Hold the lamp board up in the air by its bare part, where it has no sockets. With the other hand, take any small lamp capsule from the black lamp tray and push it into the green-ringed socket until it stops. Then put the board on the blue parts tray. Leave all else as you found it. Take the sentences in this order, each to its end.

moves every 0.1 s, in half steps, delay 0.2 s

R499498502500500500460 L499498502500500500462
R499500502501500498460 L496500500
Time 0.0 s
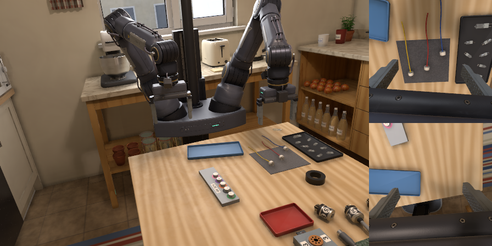C522 R482586469500600500401500486110e436505528 L574600476500600500599500514110e583506546

R500502504500502496460 L488502496
R499504506500504491500 L474504489500498500500
R501504507501506485460 L459508484500496500500
R500508509502510479460 L438512476500496500500
R498510513503512472460 L424516469498494499500
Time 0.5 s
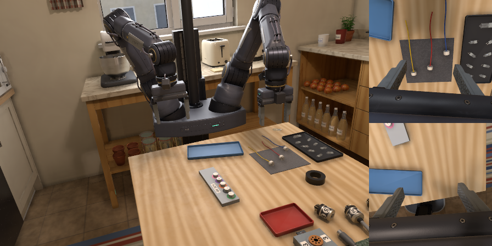C522 R482587469506600500401506488078e434505530 L569601474500600500599500516072e581507543

R497512514503514466472 L408518461498494499500
R497512514504516464500 L401522458500492500500
R499512515504516464500 L399522457500492500500
R499512515503516463500 L397524456499492502500
R499512515503514463500 L395522455497492501500
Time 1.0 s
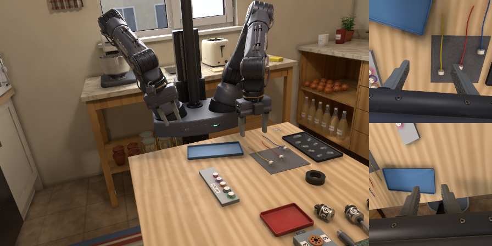C522 R482591473538592501408538503036e427505535 L543607462501600501597499522072e569512529

R498510513503514463500 L397522456497492501500
R498510513504514464500 L399524457500492500500
R500510513504514464500 L402526458500494500500
R499508511503512470500 L419530465497494501500
R497506510503512477500 L437534473
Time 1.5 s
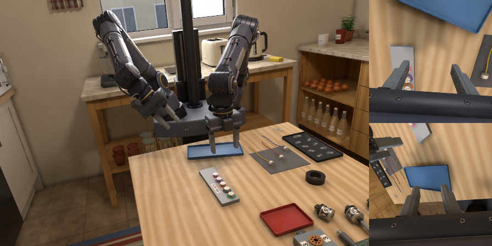C522 R482594476563577497424563514036e421506539 L519613452501600501596499528072e551524516

R500502509502508483500 L461536483499496502500
R502500505501504489500 L483534494
R503500504501502494500 L497528501
L504518502
L504508502
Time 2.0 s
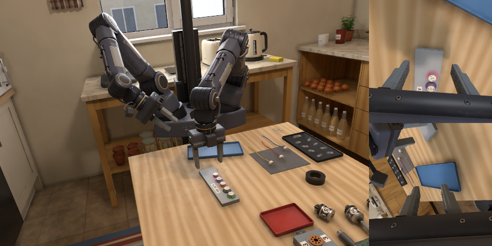C522 R481595477573568494434573520036e418507539 L509622448500600500595500531072e544532511

hold
hold
R501498503
hold
L501498503
R502498505 L503496504
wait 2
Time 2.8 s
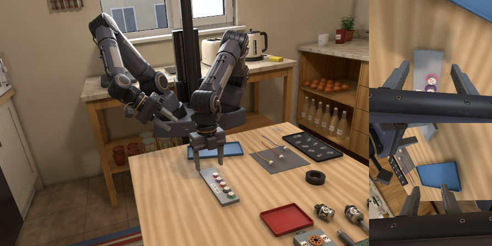C522 R481595477573568494435573520036e418507539 L510623448500600500595500531072e544532511

L501498503
hold
L501500503500500500494
L500508500
L499518497
L497528496498502499500
L496532496
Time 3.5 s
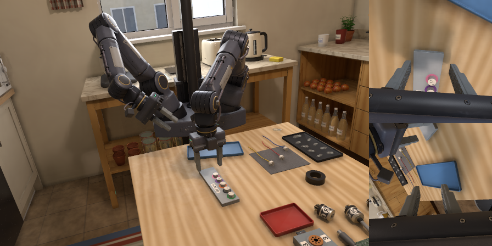C522 R481595477573568494435573520036e418507540 L509625447500600500595500531066e544534510

L496524498
L500512500
hold
hold
L501498503500500500460
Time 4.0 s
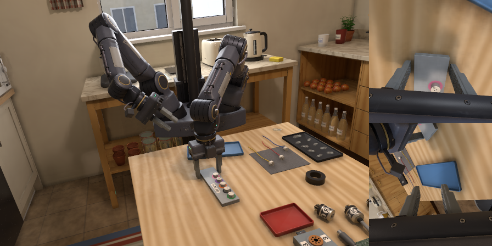C522 R481595477573568494435573520036e418507540 L508631447500600499595500530066e542537508

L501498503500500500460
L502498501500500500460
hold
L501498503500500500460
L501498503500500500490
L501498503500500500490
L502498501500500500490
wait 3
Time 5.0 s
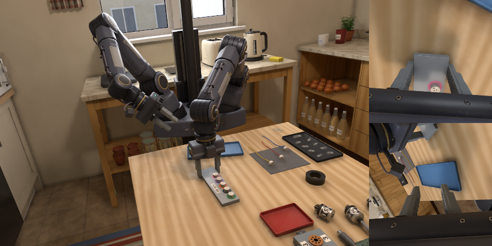C522 R481595477573568494435573520036e418507540 L508631446501600500595499530055e542537508

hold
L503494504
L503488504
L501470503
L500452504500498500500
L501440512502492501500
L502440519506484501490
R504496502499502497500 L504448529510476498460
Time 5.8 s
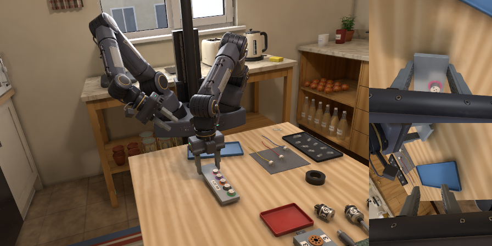C522 R481595477573568494435573520036e418507540 L509624447501600500595499532056e543532511

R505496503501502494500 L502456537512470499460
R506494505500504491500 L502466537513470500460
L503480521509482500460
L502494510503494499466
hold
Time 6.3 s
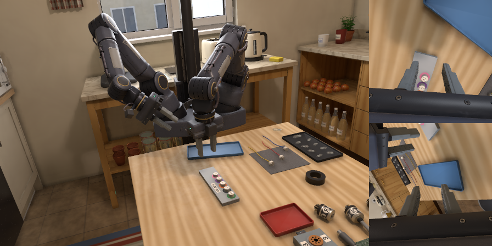C522 R482594478576564493439576522036e417508540 L509612454500600509585495552026e544527514

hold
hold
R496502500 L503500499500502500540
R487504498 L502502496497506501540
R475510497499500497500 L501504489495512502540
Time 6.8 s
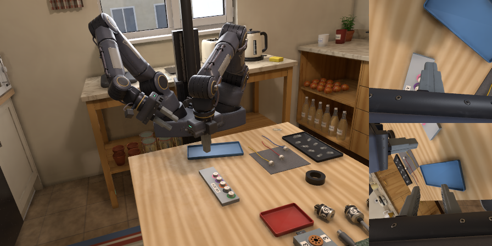C522 R482594477576564492439576522036e417508540 L509612455500600510585495552000e543527514

R465514494 L501508485493516501540
R458518490499502497500 L500514478491520500540
R456520489499502497500 L501518476490522502540
R457520492500500496500 L502524479490522502540
R460518491 L502530483493518501531
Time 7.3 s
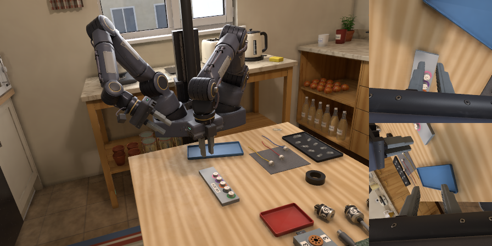C522 R472599475578562491441577522036e414510538 L509615450500600503592498539041e543529513

R471512495 L502534492496510500500
R482508496500502500500 L501532498
R494502499 L502522501
L501514503
L501506503
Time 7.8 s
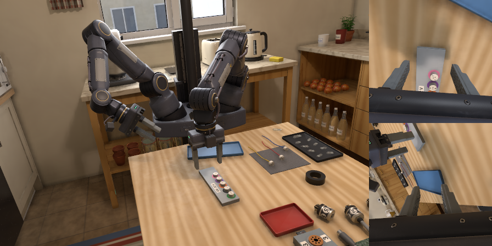C522 R465602473579561491442578522036e411513536 L509623447500600500595500531072e543533510

hold
hold
hold
R501498503 L502506501500500500494
L502514501
L504524502
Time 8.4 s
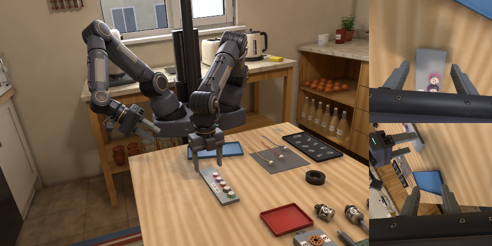C522 R465602473579561491442578522036e411513536 L508625447500600500595500531072e543533510

L504528502
L501524503
L501512503
hold
hold
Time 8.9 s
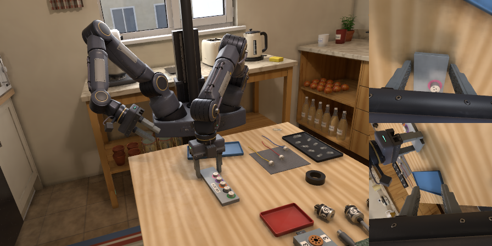C522 R465602473579561491442578522036e411513536 L509631447500600500595500531066e542536509

L502498501500500500460
L502498501500500500460
L502498501500500500460
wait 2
L501498503500500500460
L501498503500500500490
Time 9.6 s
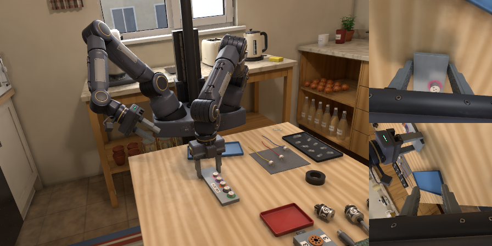C522 R465602473579561491442578522036e411513536 L509631447500600500595500531055e542536508

L501498503500500500490
L501498503500500500490
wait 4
L502494501
L502488501
L502472501
L501458503499498502500
R505498503499500497500 L502446510500494500500
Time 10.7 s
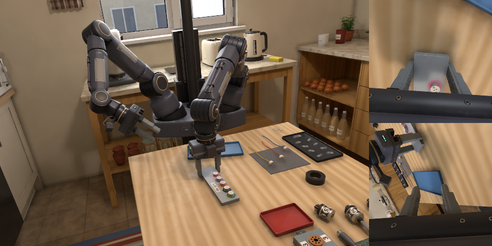C522 R465602473579561491442578522036e411513536 L509628447500600500595500531055e542535509

R511496505498500495500 L505442518503486499500
R519494507498502490500 L505446527504476497500
R527494509496504485500 L508454533504468497500
R536492509495506478500 L507462539505464498500
R544488511495506473500 L508466542506462496500
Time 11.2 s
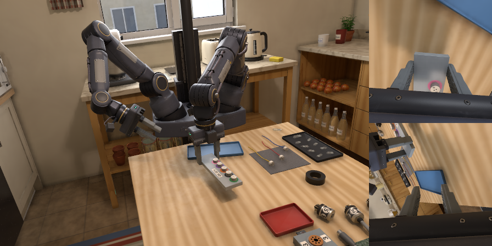C522 R468601474583555489448583522036e410514536 L510615452501600503589498546055e543527515

R551486514495508469500 L510470543506462496500
R558484518494508463500 L507468544506462496500
R559482516492508462500 L508470542506462496500
R560482514492510462500 L506468541506460496500
R560484514494508466500 L508468542506460496500
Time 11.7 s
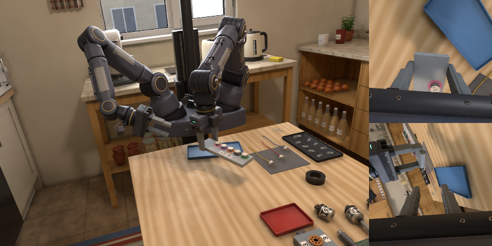C522 R480598477593531482472594520036e402522533 L511608461502600508570493571055e544519522

R559488511495506471500 L508468542506462496500
R556492503496506480500 L508472542506464496500
R549494500497504487500 L506474537504466496500
R544496497 L506476532504470497500
R535500497 L505480525504478497500
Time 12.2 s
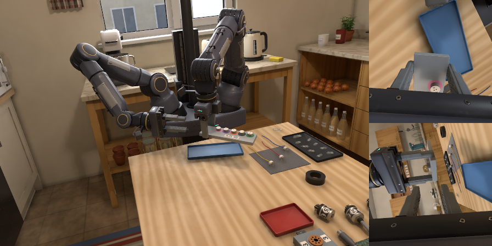C522 R495596478597506475498599517036e396536525 L513600472501599514541487590055e545512529

R524500496 L505486518503486499500
R514498498 L503492513503492499500
L503496508500496500500
R504500502
L502498501
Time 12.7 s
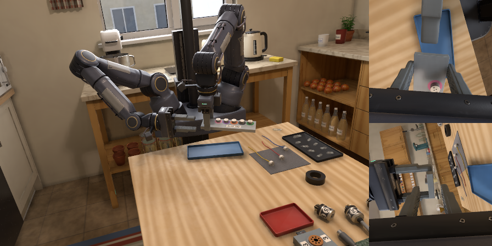C522 R502595477597504475500599516036e396539521 L513597476500599517526483595055e545510532

hold
R504498502500500500496
R514498498
R529500495
R547500490
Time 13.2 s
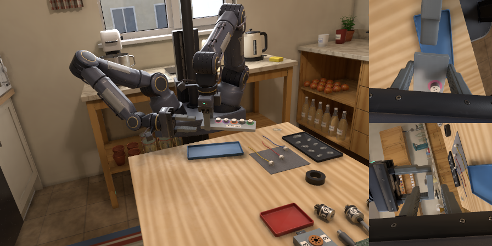C522 R502596477597504475500599516036e397540520 L513597476500599517526484595055e546510532

R558502486e513536460
R560502487
R551502492
R536498495
R522500495
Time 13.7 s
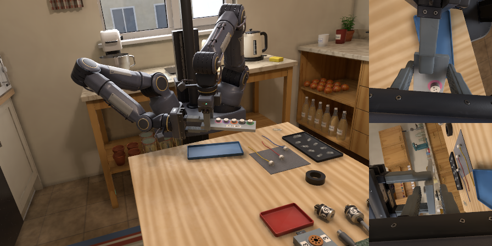C522 R515596474597504475500599516032e400547511 L513597476500599517526484595055e546510532

R512498499
hold
hold
R501500503502500501468
hold
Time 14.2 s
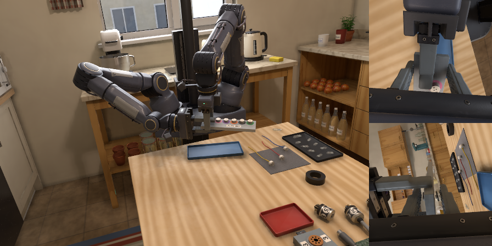C522 R519596473597504475500599516032e402549509 L513597476500599517526484595055e546510532

R502498501500500500500
hold
hold
hold
hold
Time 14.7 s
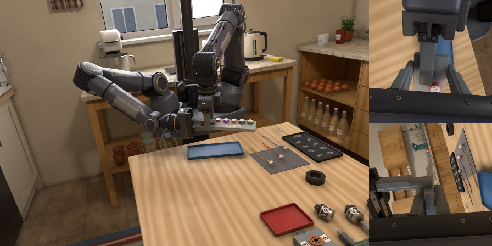C522 R519596473597504475500599517011e402549509 L513597476500599517526484595055e545510532

hold
L501498503500500500517
hold
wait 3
R501498503
L502496501
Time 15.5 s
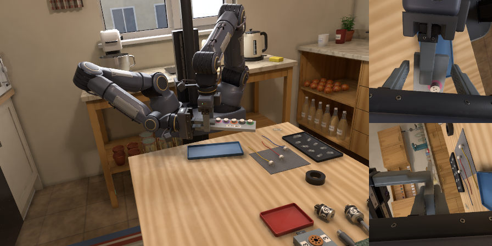C522 R519596473597505475500599517011e402548509 L513597476500599517526484595072e545510532

L502488501
L503476499
R502498501503502499500 L505462498500498500500
R504498497508506497500 L518452495498494499500
R504498496513508497500 L539448497496490498500
R505496494516510495500 L567452500494484499460
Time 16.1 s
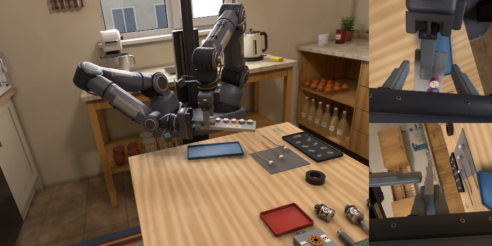C522 R519596472596505474500598519011e402549509 L514591475500599517525484596072e547508534

R506496492521514495500 L592460503494476499460
R508498488528516494500 L608464507492472498460
R509496487530518493500 L610468508493470496500
R507496486531520491500 L610474508491472496500
R507496486533522492500 L611484510493472496460
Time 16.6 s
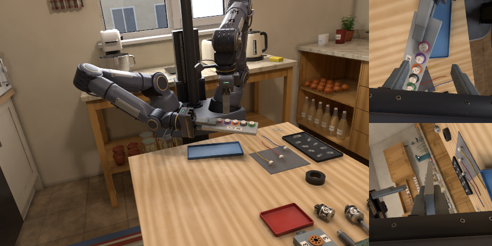C522 R520596470593506464508593537011e403549508 L535580475498599511506489599068e558502543

R507498486533522492500 L603502513494476499474
R507498486533520492500e524476492 L599526516495482497500
R507498486530520493500e521478493 L593548519495486497500
R506496487528518494500e525476495 L588564521496488498500
R504498491523516494500 L585574522496490498500
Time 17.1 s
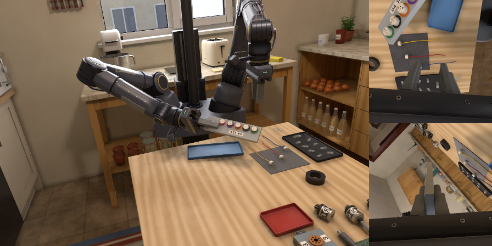C522 R522596465585513450523577560011e409543506 L562581478499600505485495599028e569500551

R502498492521512495500 L582576523496492498500
R503498495513508495500 L582576523496492498500
R502498496508506497500 L582576523496490498500
R500498500505504498500 L579578521498490499500
R499498502 L571578519498492499500
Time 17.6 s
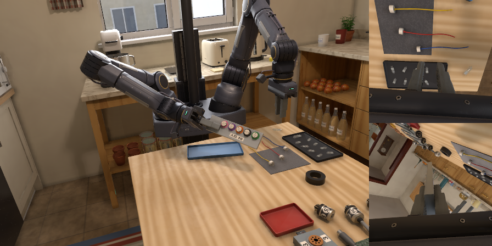C522 R523596463580519443534564569011e414538505 L584601484500600502476498597020e575502548

L551572514498494499500
L530566511
L514556507498498499500
L507540504
L502526501
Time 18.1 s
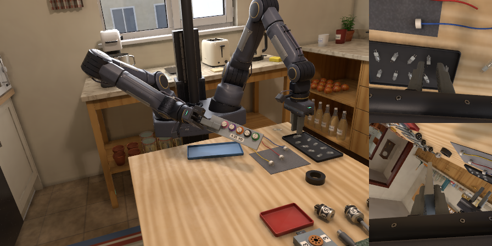C522 R523596462579520442535562570011e414537505 L598621487500600501470499595020e580508539

L499514502
hold
L499500502
hold
hold
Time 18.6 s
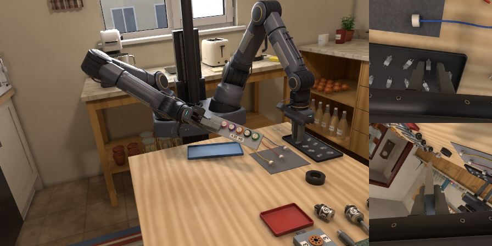C522 R523596462579520442535562570011e414537505 L599626487500600500470500595020e580510537

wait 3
R497498501 L497498501
hold
L499500502
hold
hold
L500502500500498500500
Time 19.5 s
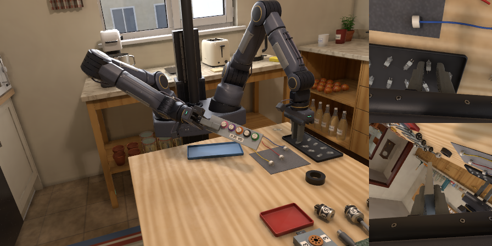C522 R523596462579520442535562570011e414537505 L599626487500600500470500595020e580510537

L501506498500496500500
L501512498500494500500
L501516498498494499500
L502512501
L501506503499498502500
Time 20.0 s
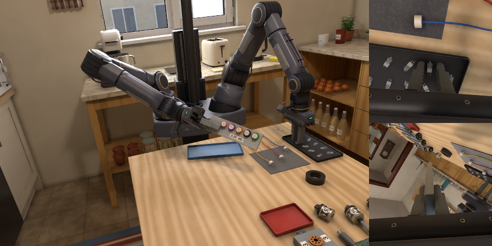C522 R523596462579520442535562570011e414537505 L599629486500600500466500594020e580511535

R501498503
L500500500500500500500
hold
L499498502500500500480
hold
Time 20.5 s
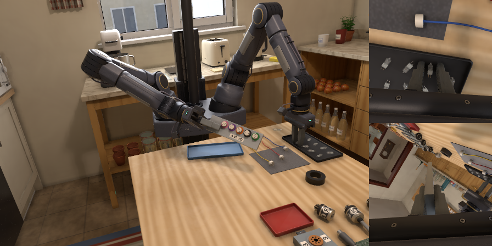C522 R523596462579520442535562570011e414537505 L599630486500600500466500594020e580512534

hold
hold
hold
hold
hold
hold
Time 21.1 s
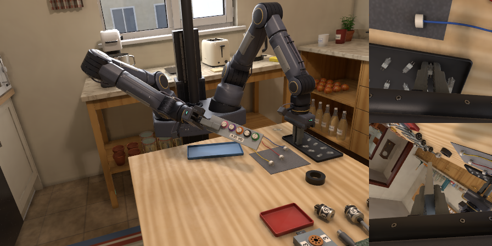C522 R523596462579520442535562570011e414537505 L599630486500600500466500594008e580512534

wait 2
L499494502
L497484501
L495464497499498502500
L488448492498496504500
L471438477496490509500
L453432459492484516500
L437438447491480522500
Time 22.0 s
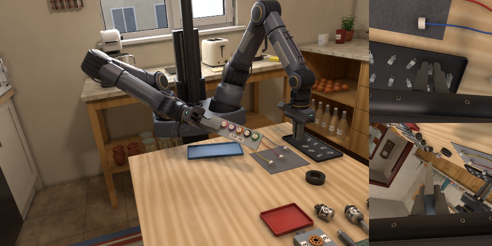C522 R523596462579520442535562570011e414537505 L597622485498600499463500593008e579508540

L426444437489476526500
L422446432488474528500
L422448432488474528500
L422448432487474527500
L424448433487472527500
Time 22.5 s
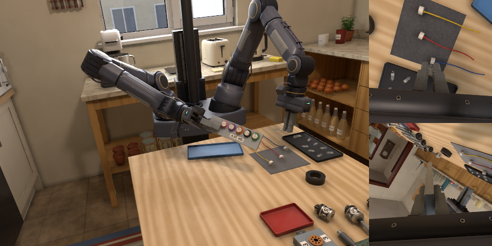C522 R523596462579520442535562570011e414537505 L579606469478597487445498583008e577507541

L425446431487472527500e499504493
L425444431487474527500e498506490
L426446432487474527500e491506487
L427448435487474527500
L435460441488478523500
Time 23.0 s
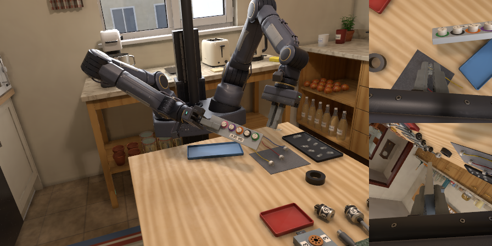C522 R523596462579520442535562570011e414537505 L559592450461587470427491568008e575507539

L450480457491482518500
L464506473494488513500
L478524491496494507500
L490530502
L496524507
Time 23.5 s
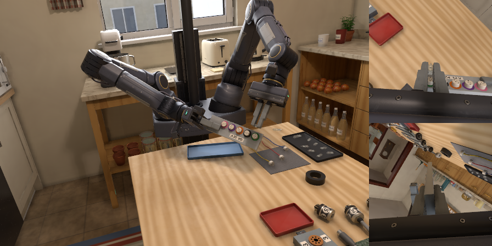C522 R523596462579520442535562570011e414537505 L545588438453577456419483556008e573509535

L502516510
L503508508
hold
L501500503
hold
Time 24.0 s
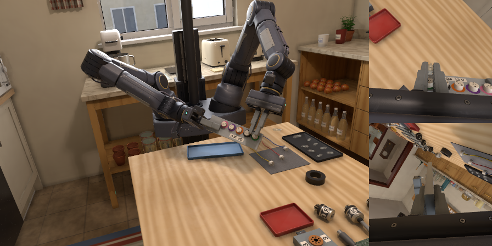C522 R523596462579520442535562570011e414537505 L545593439453576456419482556008e574510534

hold
L500500504
hold
L500502504
L501504507
L503506508
L503504508
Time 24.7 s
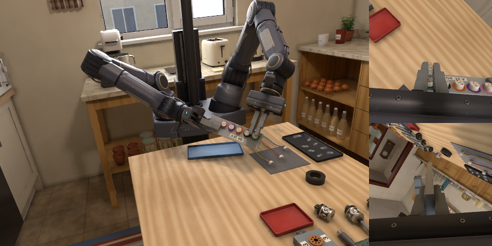C522 R523596462579520442535562570011e414537505 L545593440453576456419483556008e574510534

L502502505500498500500
hold
L500500504
hold
hold
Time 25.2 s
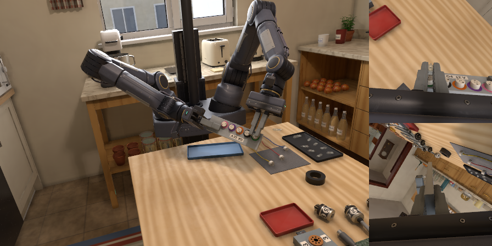C522 R523596463580521443534562571011e414537506 L545594441453576456419483555008e575510535

hold
L500500504
L502502505501500503500
L505504509501498503500
L505506512
L507508512502496501500
L506510514
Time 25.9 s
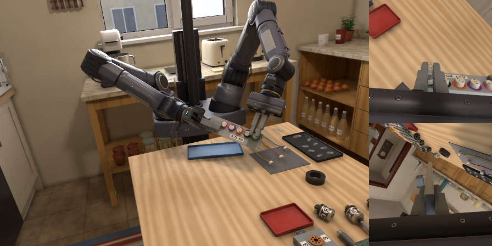C522 R523596463580521444533562571011e414537506 L546595442453576455418481555008e576509535

L508512515504496502500
L508512515
L508512515504498502500
L508512515504498502500
L506512514
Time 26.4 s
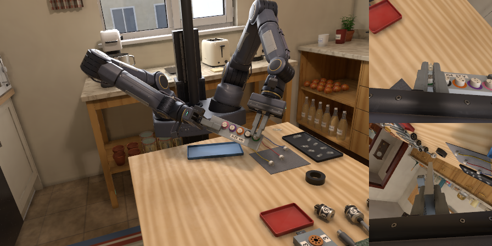C522 R523597464581524447530561573011e413537506 L547597444452575454417479552008e577509536

L505508512503498499500
hold
L505506509
hold
hold
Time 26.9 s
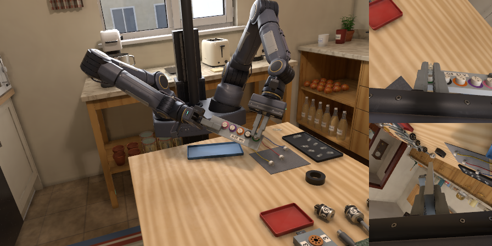C522 R523597464581524447530561573011e413537506 L547598445452575454417478550008e578509537

L502504505501502498500
L500502504502504496500
L498496499501506494500
L494492495501508494500
L492488489498508495500
L492488489498506495500
L495490493500504496500
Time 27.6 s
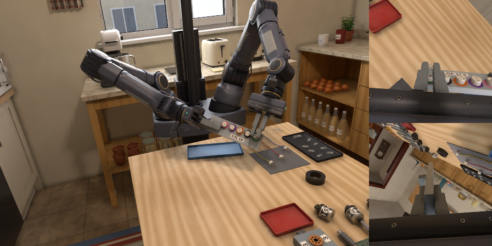C522 R523596463580522445533562572011e413537506 L546596443452576455418481554008e576509536

L496492496499504497500
hold
hold
hold
L501500503499498502500
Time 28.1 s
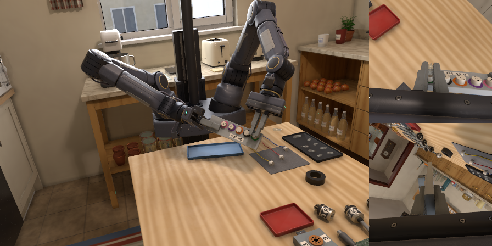C522 R523596462579519442536562570011e414538505 L545595441453577456420483557008e575510535

L504502506499498502510
hold
hold
hold
hold
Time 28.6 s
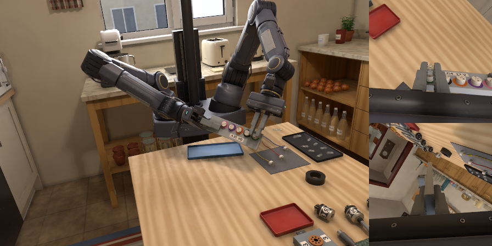C522 R523596462579520443535562570011e414537505 L546595442453576456419483556018e576509535

L501496503
L502490505
R497498505496496498500 L502478510
R495500511494492499500 L496470516501504498500
R491502518490486502500 L482464531502512496500
R489502526486480502500 L471462546503518495540
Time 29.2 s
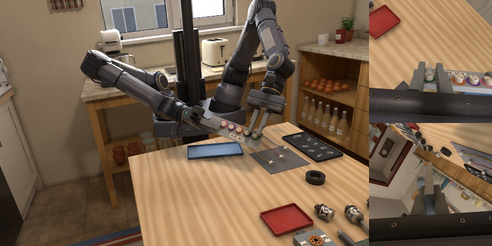C522 R522596463581519444533563570011e412539506 L546591443453577456420483557018e575508538

R484502532482474500500 L463468562506526492540
R482504536479472501500e426582524 L456474572508534488540
R483504534479472501500 L455482569508534488540
R487500531482474500500e437598529 L459486560508530488540
R486500524484480501500e453582528 L463488553510526489540
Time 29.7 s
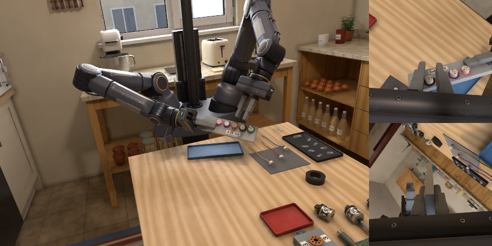C522 R518597471591513461517574565011e397555511 L536584458450582472434486574029e573503546

R487502522483482503500e474544521 L464492549509524491533
R491502522486482502500e496492509 L467498544507522490500
R495502524486480502500e514446498 L470500543507520490500
R492502530483476503500e524426496 L460504549510526489500
R488502534481472502500 L452510557512530486500
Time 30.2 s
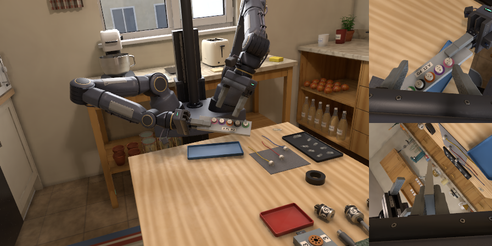C522 R515598477597510476505583556011e391561515 L526583471454588488450486585076e569501548

R486502538479470503500 L445514557513532482500
R486500538479470503500 L444516555513532482500
R488500539479470503500 L448514546515532483500
R489500537479468503500 L453512541516532481500
R489500535479470503500 L455518538515526483500
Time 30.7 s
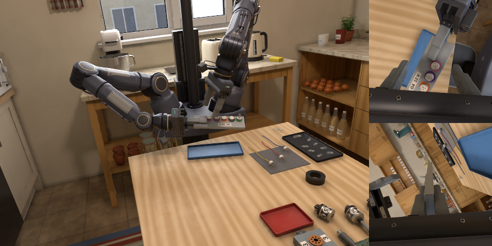C522 R511599486599511501490592539011e397547515 L513586484468594510473481594076e560502545

R492500530483476503500 L461526534511518487500
R496500522488484501500 L472534529506510492500
R498498517491488500500 L481540524
L489538517501502498500
R500498504 L494530513
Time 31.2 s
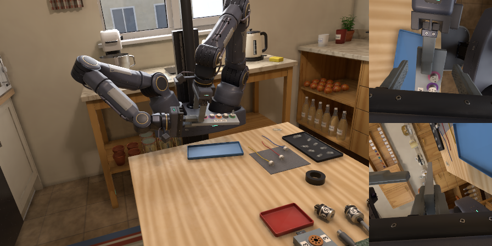C522 R509599492597514518482596523011e400543514 L503594492481595522485474596076e551504540

L496518507
L498508504
hold
hold
L502500501499500502460
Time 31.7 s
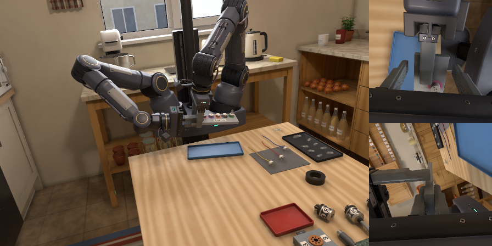C522 R509599492597514519482596522011e399543514 L502599493481596523486474596076e550505539

L502500501499500502460
L501498503498498499460
L501498503
L501498503500500500460
L504500502500500500490
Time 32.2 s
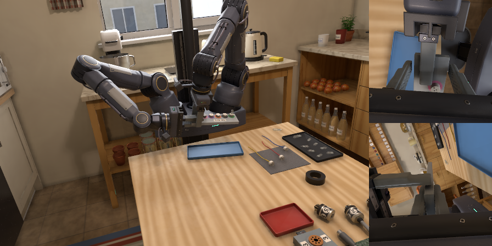C522 R509599492597514519482596522011e399543514 L502599493481596522485475596056e550505539

L504498502500500500490
L504498502500500500490
hold
hold
R501498503
hold
hold
R501498503500498500525
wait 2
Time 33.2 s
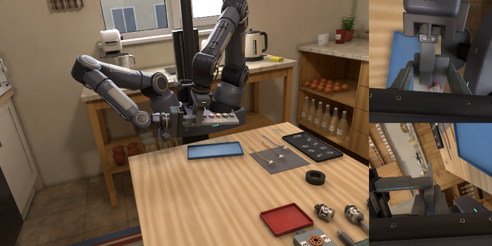C522 R509599492597514519482596523011e400543514 L502599493481596522485475596055e550505539

L501500503
hold
hold
hold
hold
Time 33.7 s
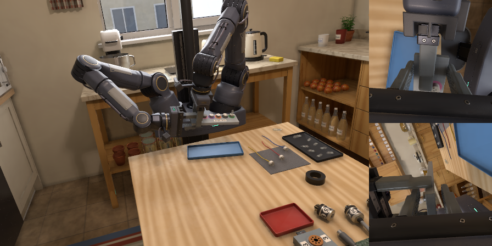C522 R509599492597514520482596522036e400543514 L502599493481596522485475596055e550505539

R499498502
R493498501
R483496498
R469494496
R454492493 L502500501
R440488490 L500504500496502498500
R424484487 L499512497493504496500
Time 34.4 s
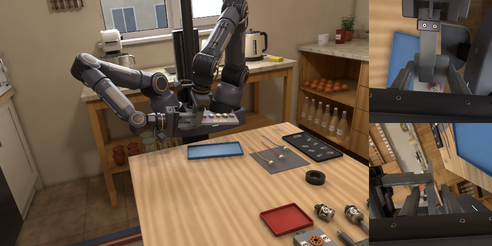C522 R502598491597514520481596522036e398540518 L502599493481596522485475596055e550505539

R413478486 L498520495490508493500
R402470485 L496532489487510489500
R399466488 L494540486482512487500
R399464488 L493550483478514485500
R407466490 L493556483478514485500
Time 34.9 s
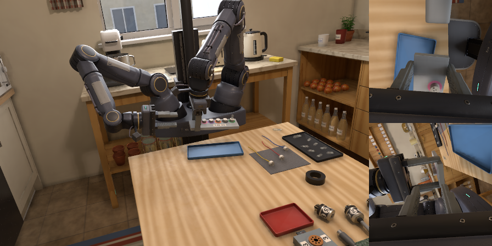C522 R476591487597514519481596522036e395533530 L501608490490599512492488599055e544506538

R418470491 L495558484482512487500
R435474492 L496552489487510491500
R453480495 L498542495491506496500
R470488497 L501532498
R485494499 L502522501
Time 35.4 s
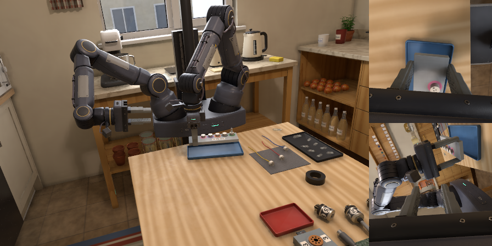C522 R458585484597514520481596522036e394530535 L499620487499600500500500600055e534510535

R495496502 L501514503
L503508504
hold
L502498501
hold
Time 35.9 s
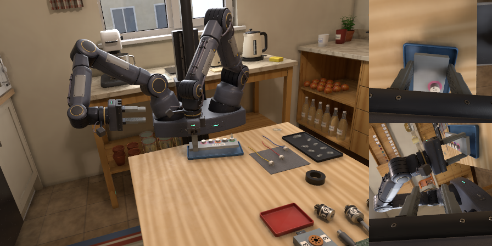C522 R456584484597514520481596522036e394530536 L499624487499600500500500600055e533512534

hold
hold
hold
R504498502 L504498502
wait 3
L501502503
L504506502
L504514502
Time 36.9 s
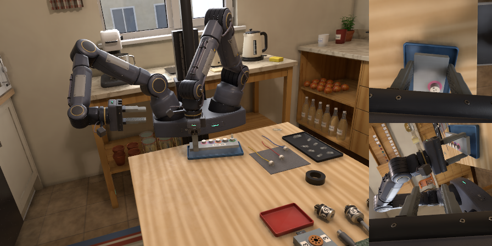C522 R456584484597514520481596522036e394530536 L499625487499600500500500600055e533512533

L504518502499498497500
L501518503
L501514503
L502510501
L504504502500500500510
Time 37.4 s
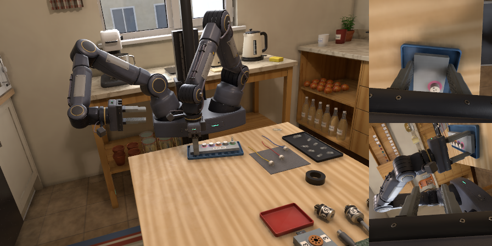C522 R456584484597514520481596522036e394530536 L499629487500600500499500600055e531514532

hold
hold
hold
hold
hold
hold
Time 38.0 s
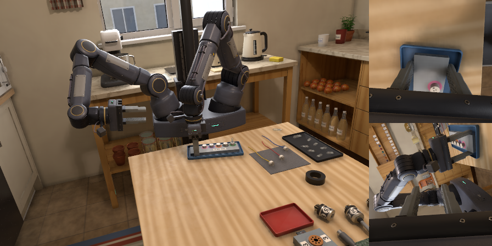C522 R456584484597514520481596522036e394530536 L500630487500600500499500600062e531514531

hold
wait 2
L502496501
L502490501
L499480502
L499468502500500500510
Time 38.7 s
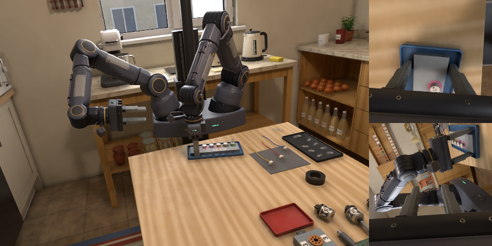C522 R456584484597514520481596522036e394530536 L500628487500600500499500600065e531514532

L501448503
L502428501
L502414501
L501412503e531472528
L501424503
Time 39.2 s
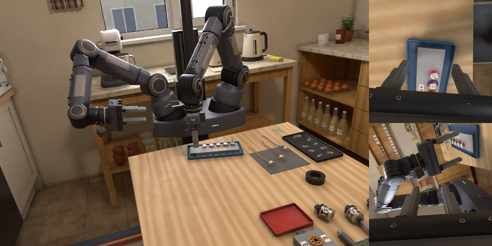C522 R456584484597514520481596522036e394530536 L500612487500600500499500600075e535508538

L502440501
L502458501
L501474503
L501488503
hold
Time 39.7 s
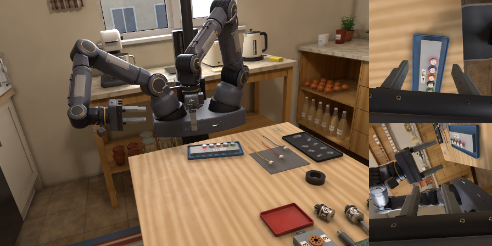C522 R456584484597514520481596522036e394530536 L500600487500600500499500600075e540504543

hold
hold
hold
hold
hold
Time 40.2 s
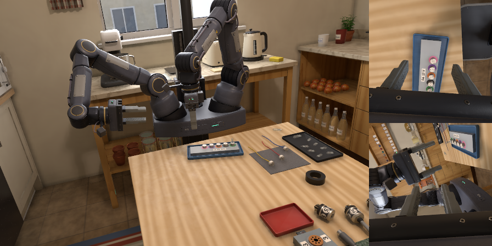C522 R456584484597514520481596522036e394530536 L499600487501600500499500600075e540504543

hold
hold
hold
hold
hold
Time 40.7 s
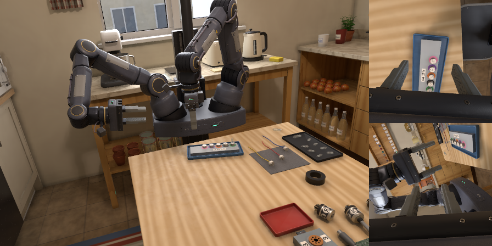C522 R456584484597514520481596522036e394530536 L499600487501600500499500600075e540504543

hold
hold
hold
hold
hold
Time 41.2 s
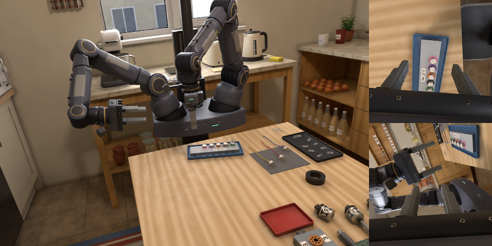C522 R456584484597514520481596522036e394530536 L499600487501600500499500600075e540504543

hold
hold
hold
hold
hold
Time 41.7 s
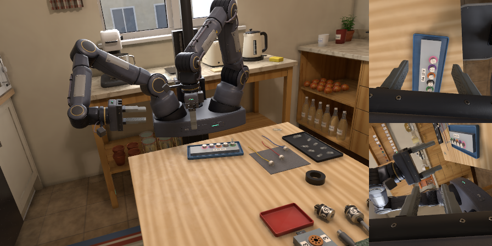C522 R456584484597514520481596522036e394530536 L499600487501600500499500600075e540504543

done
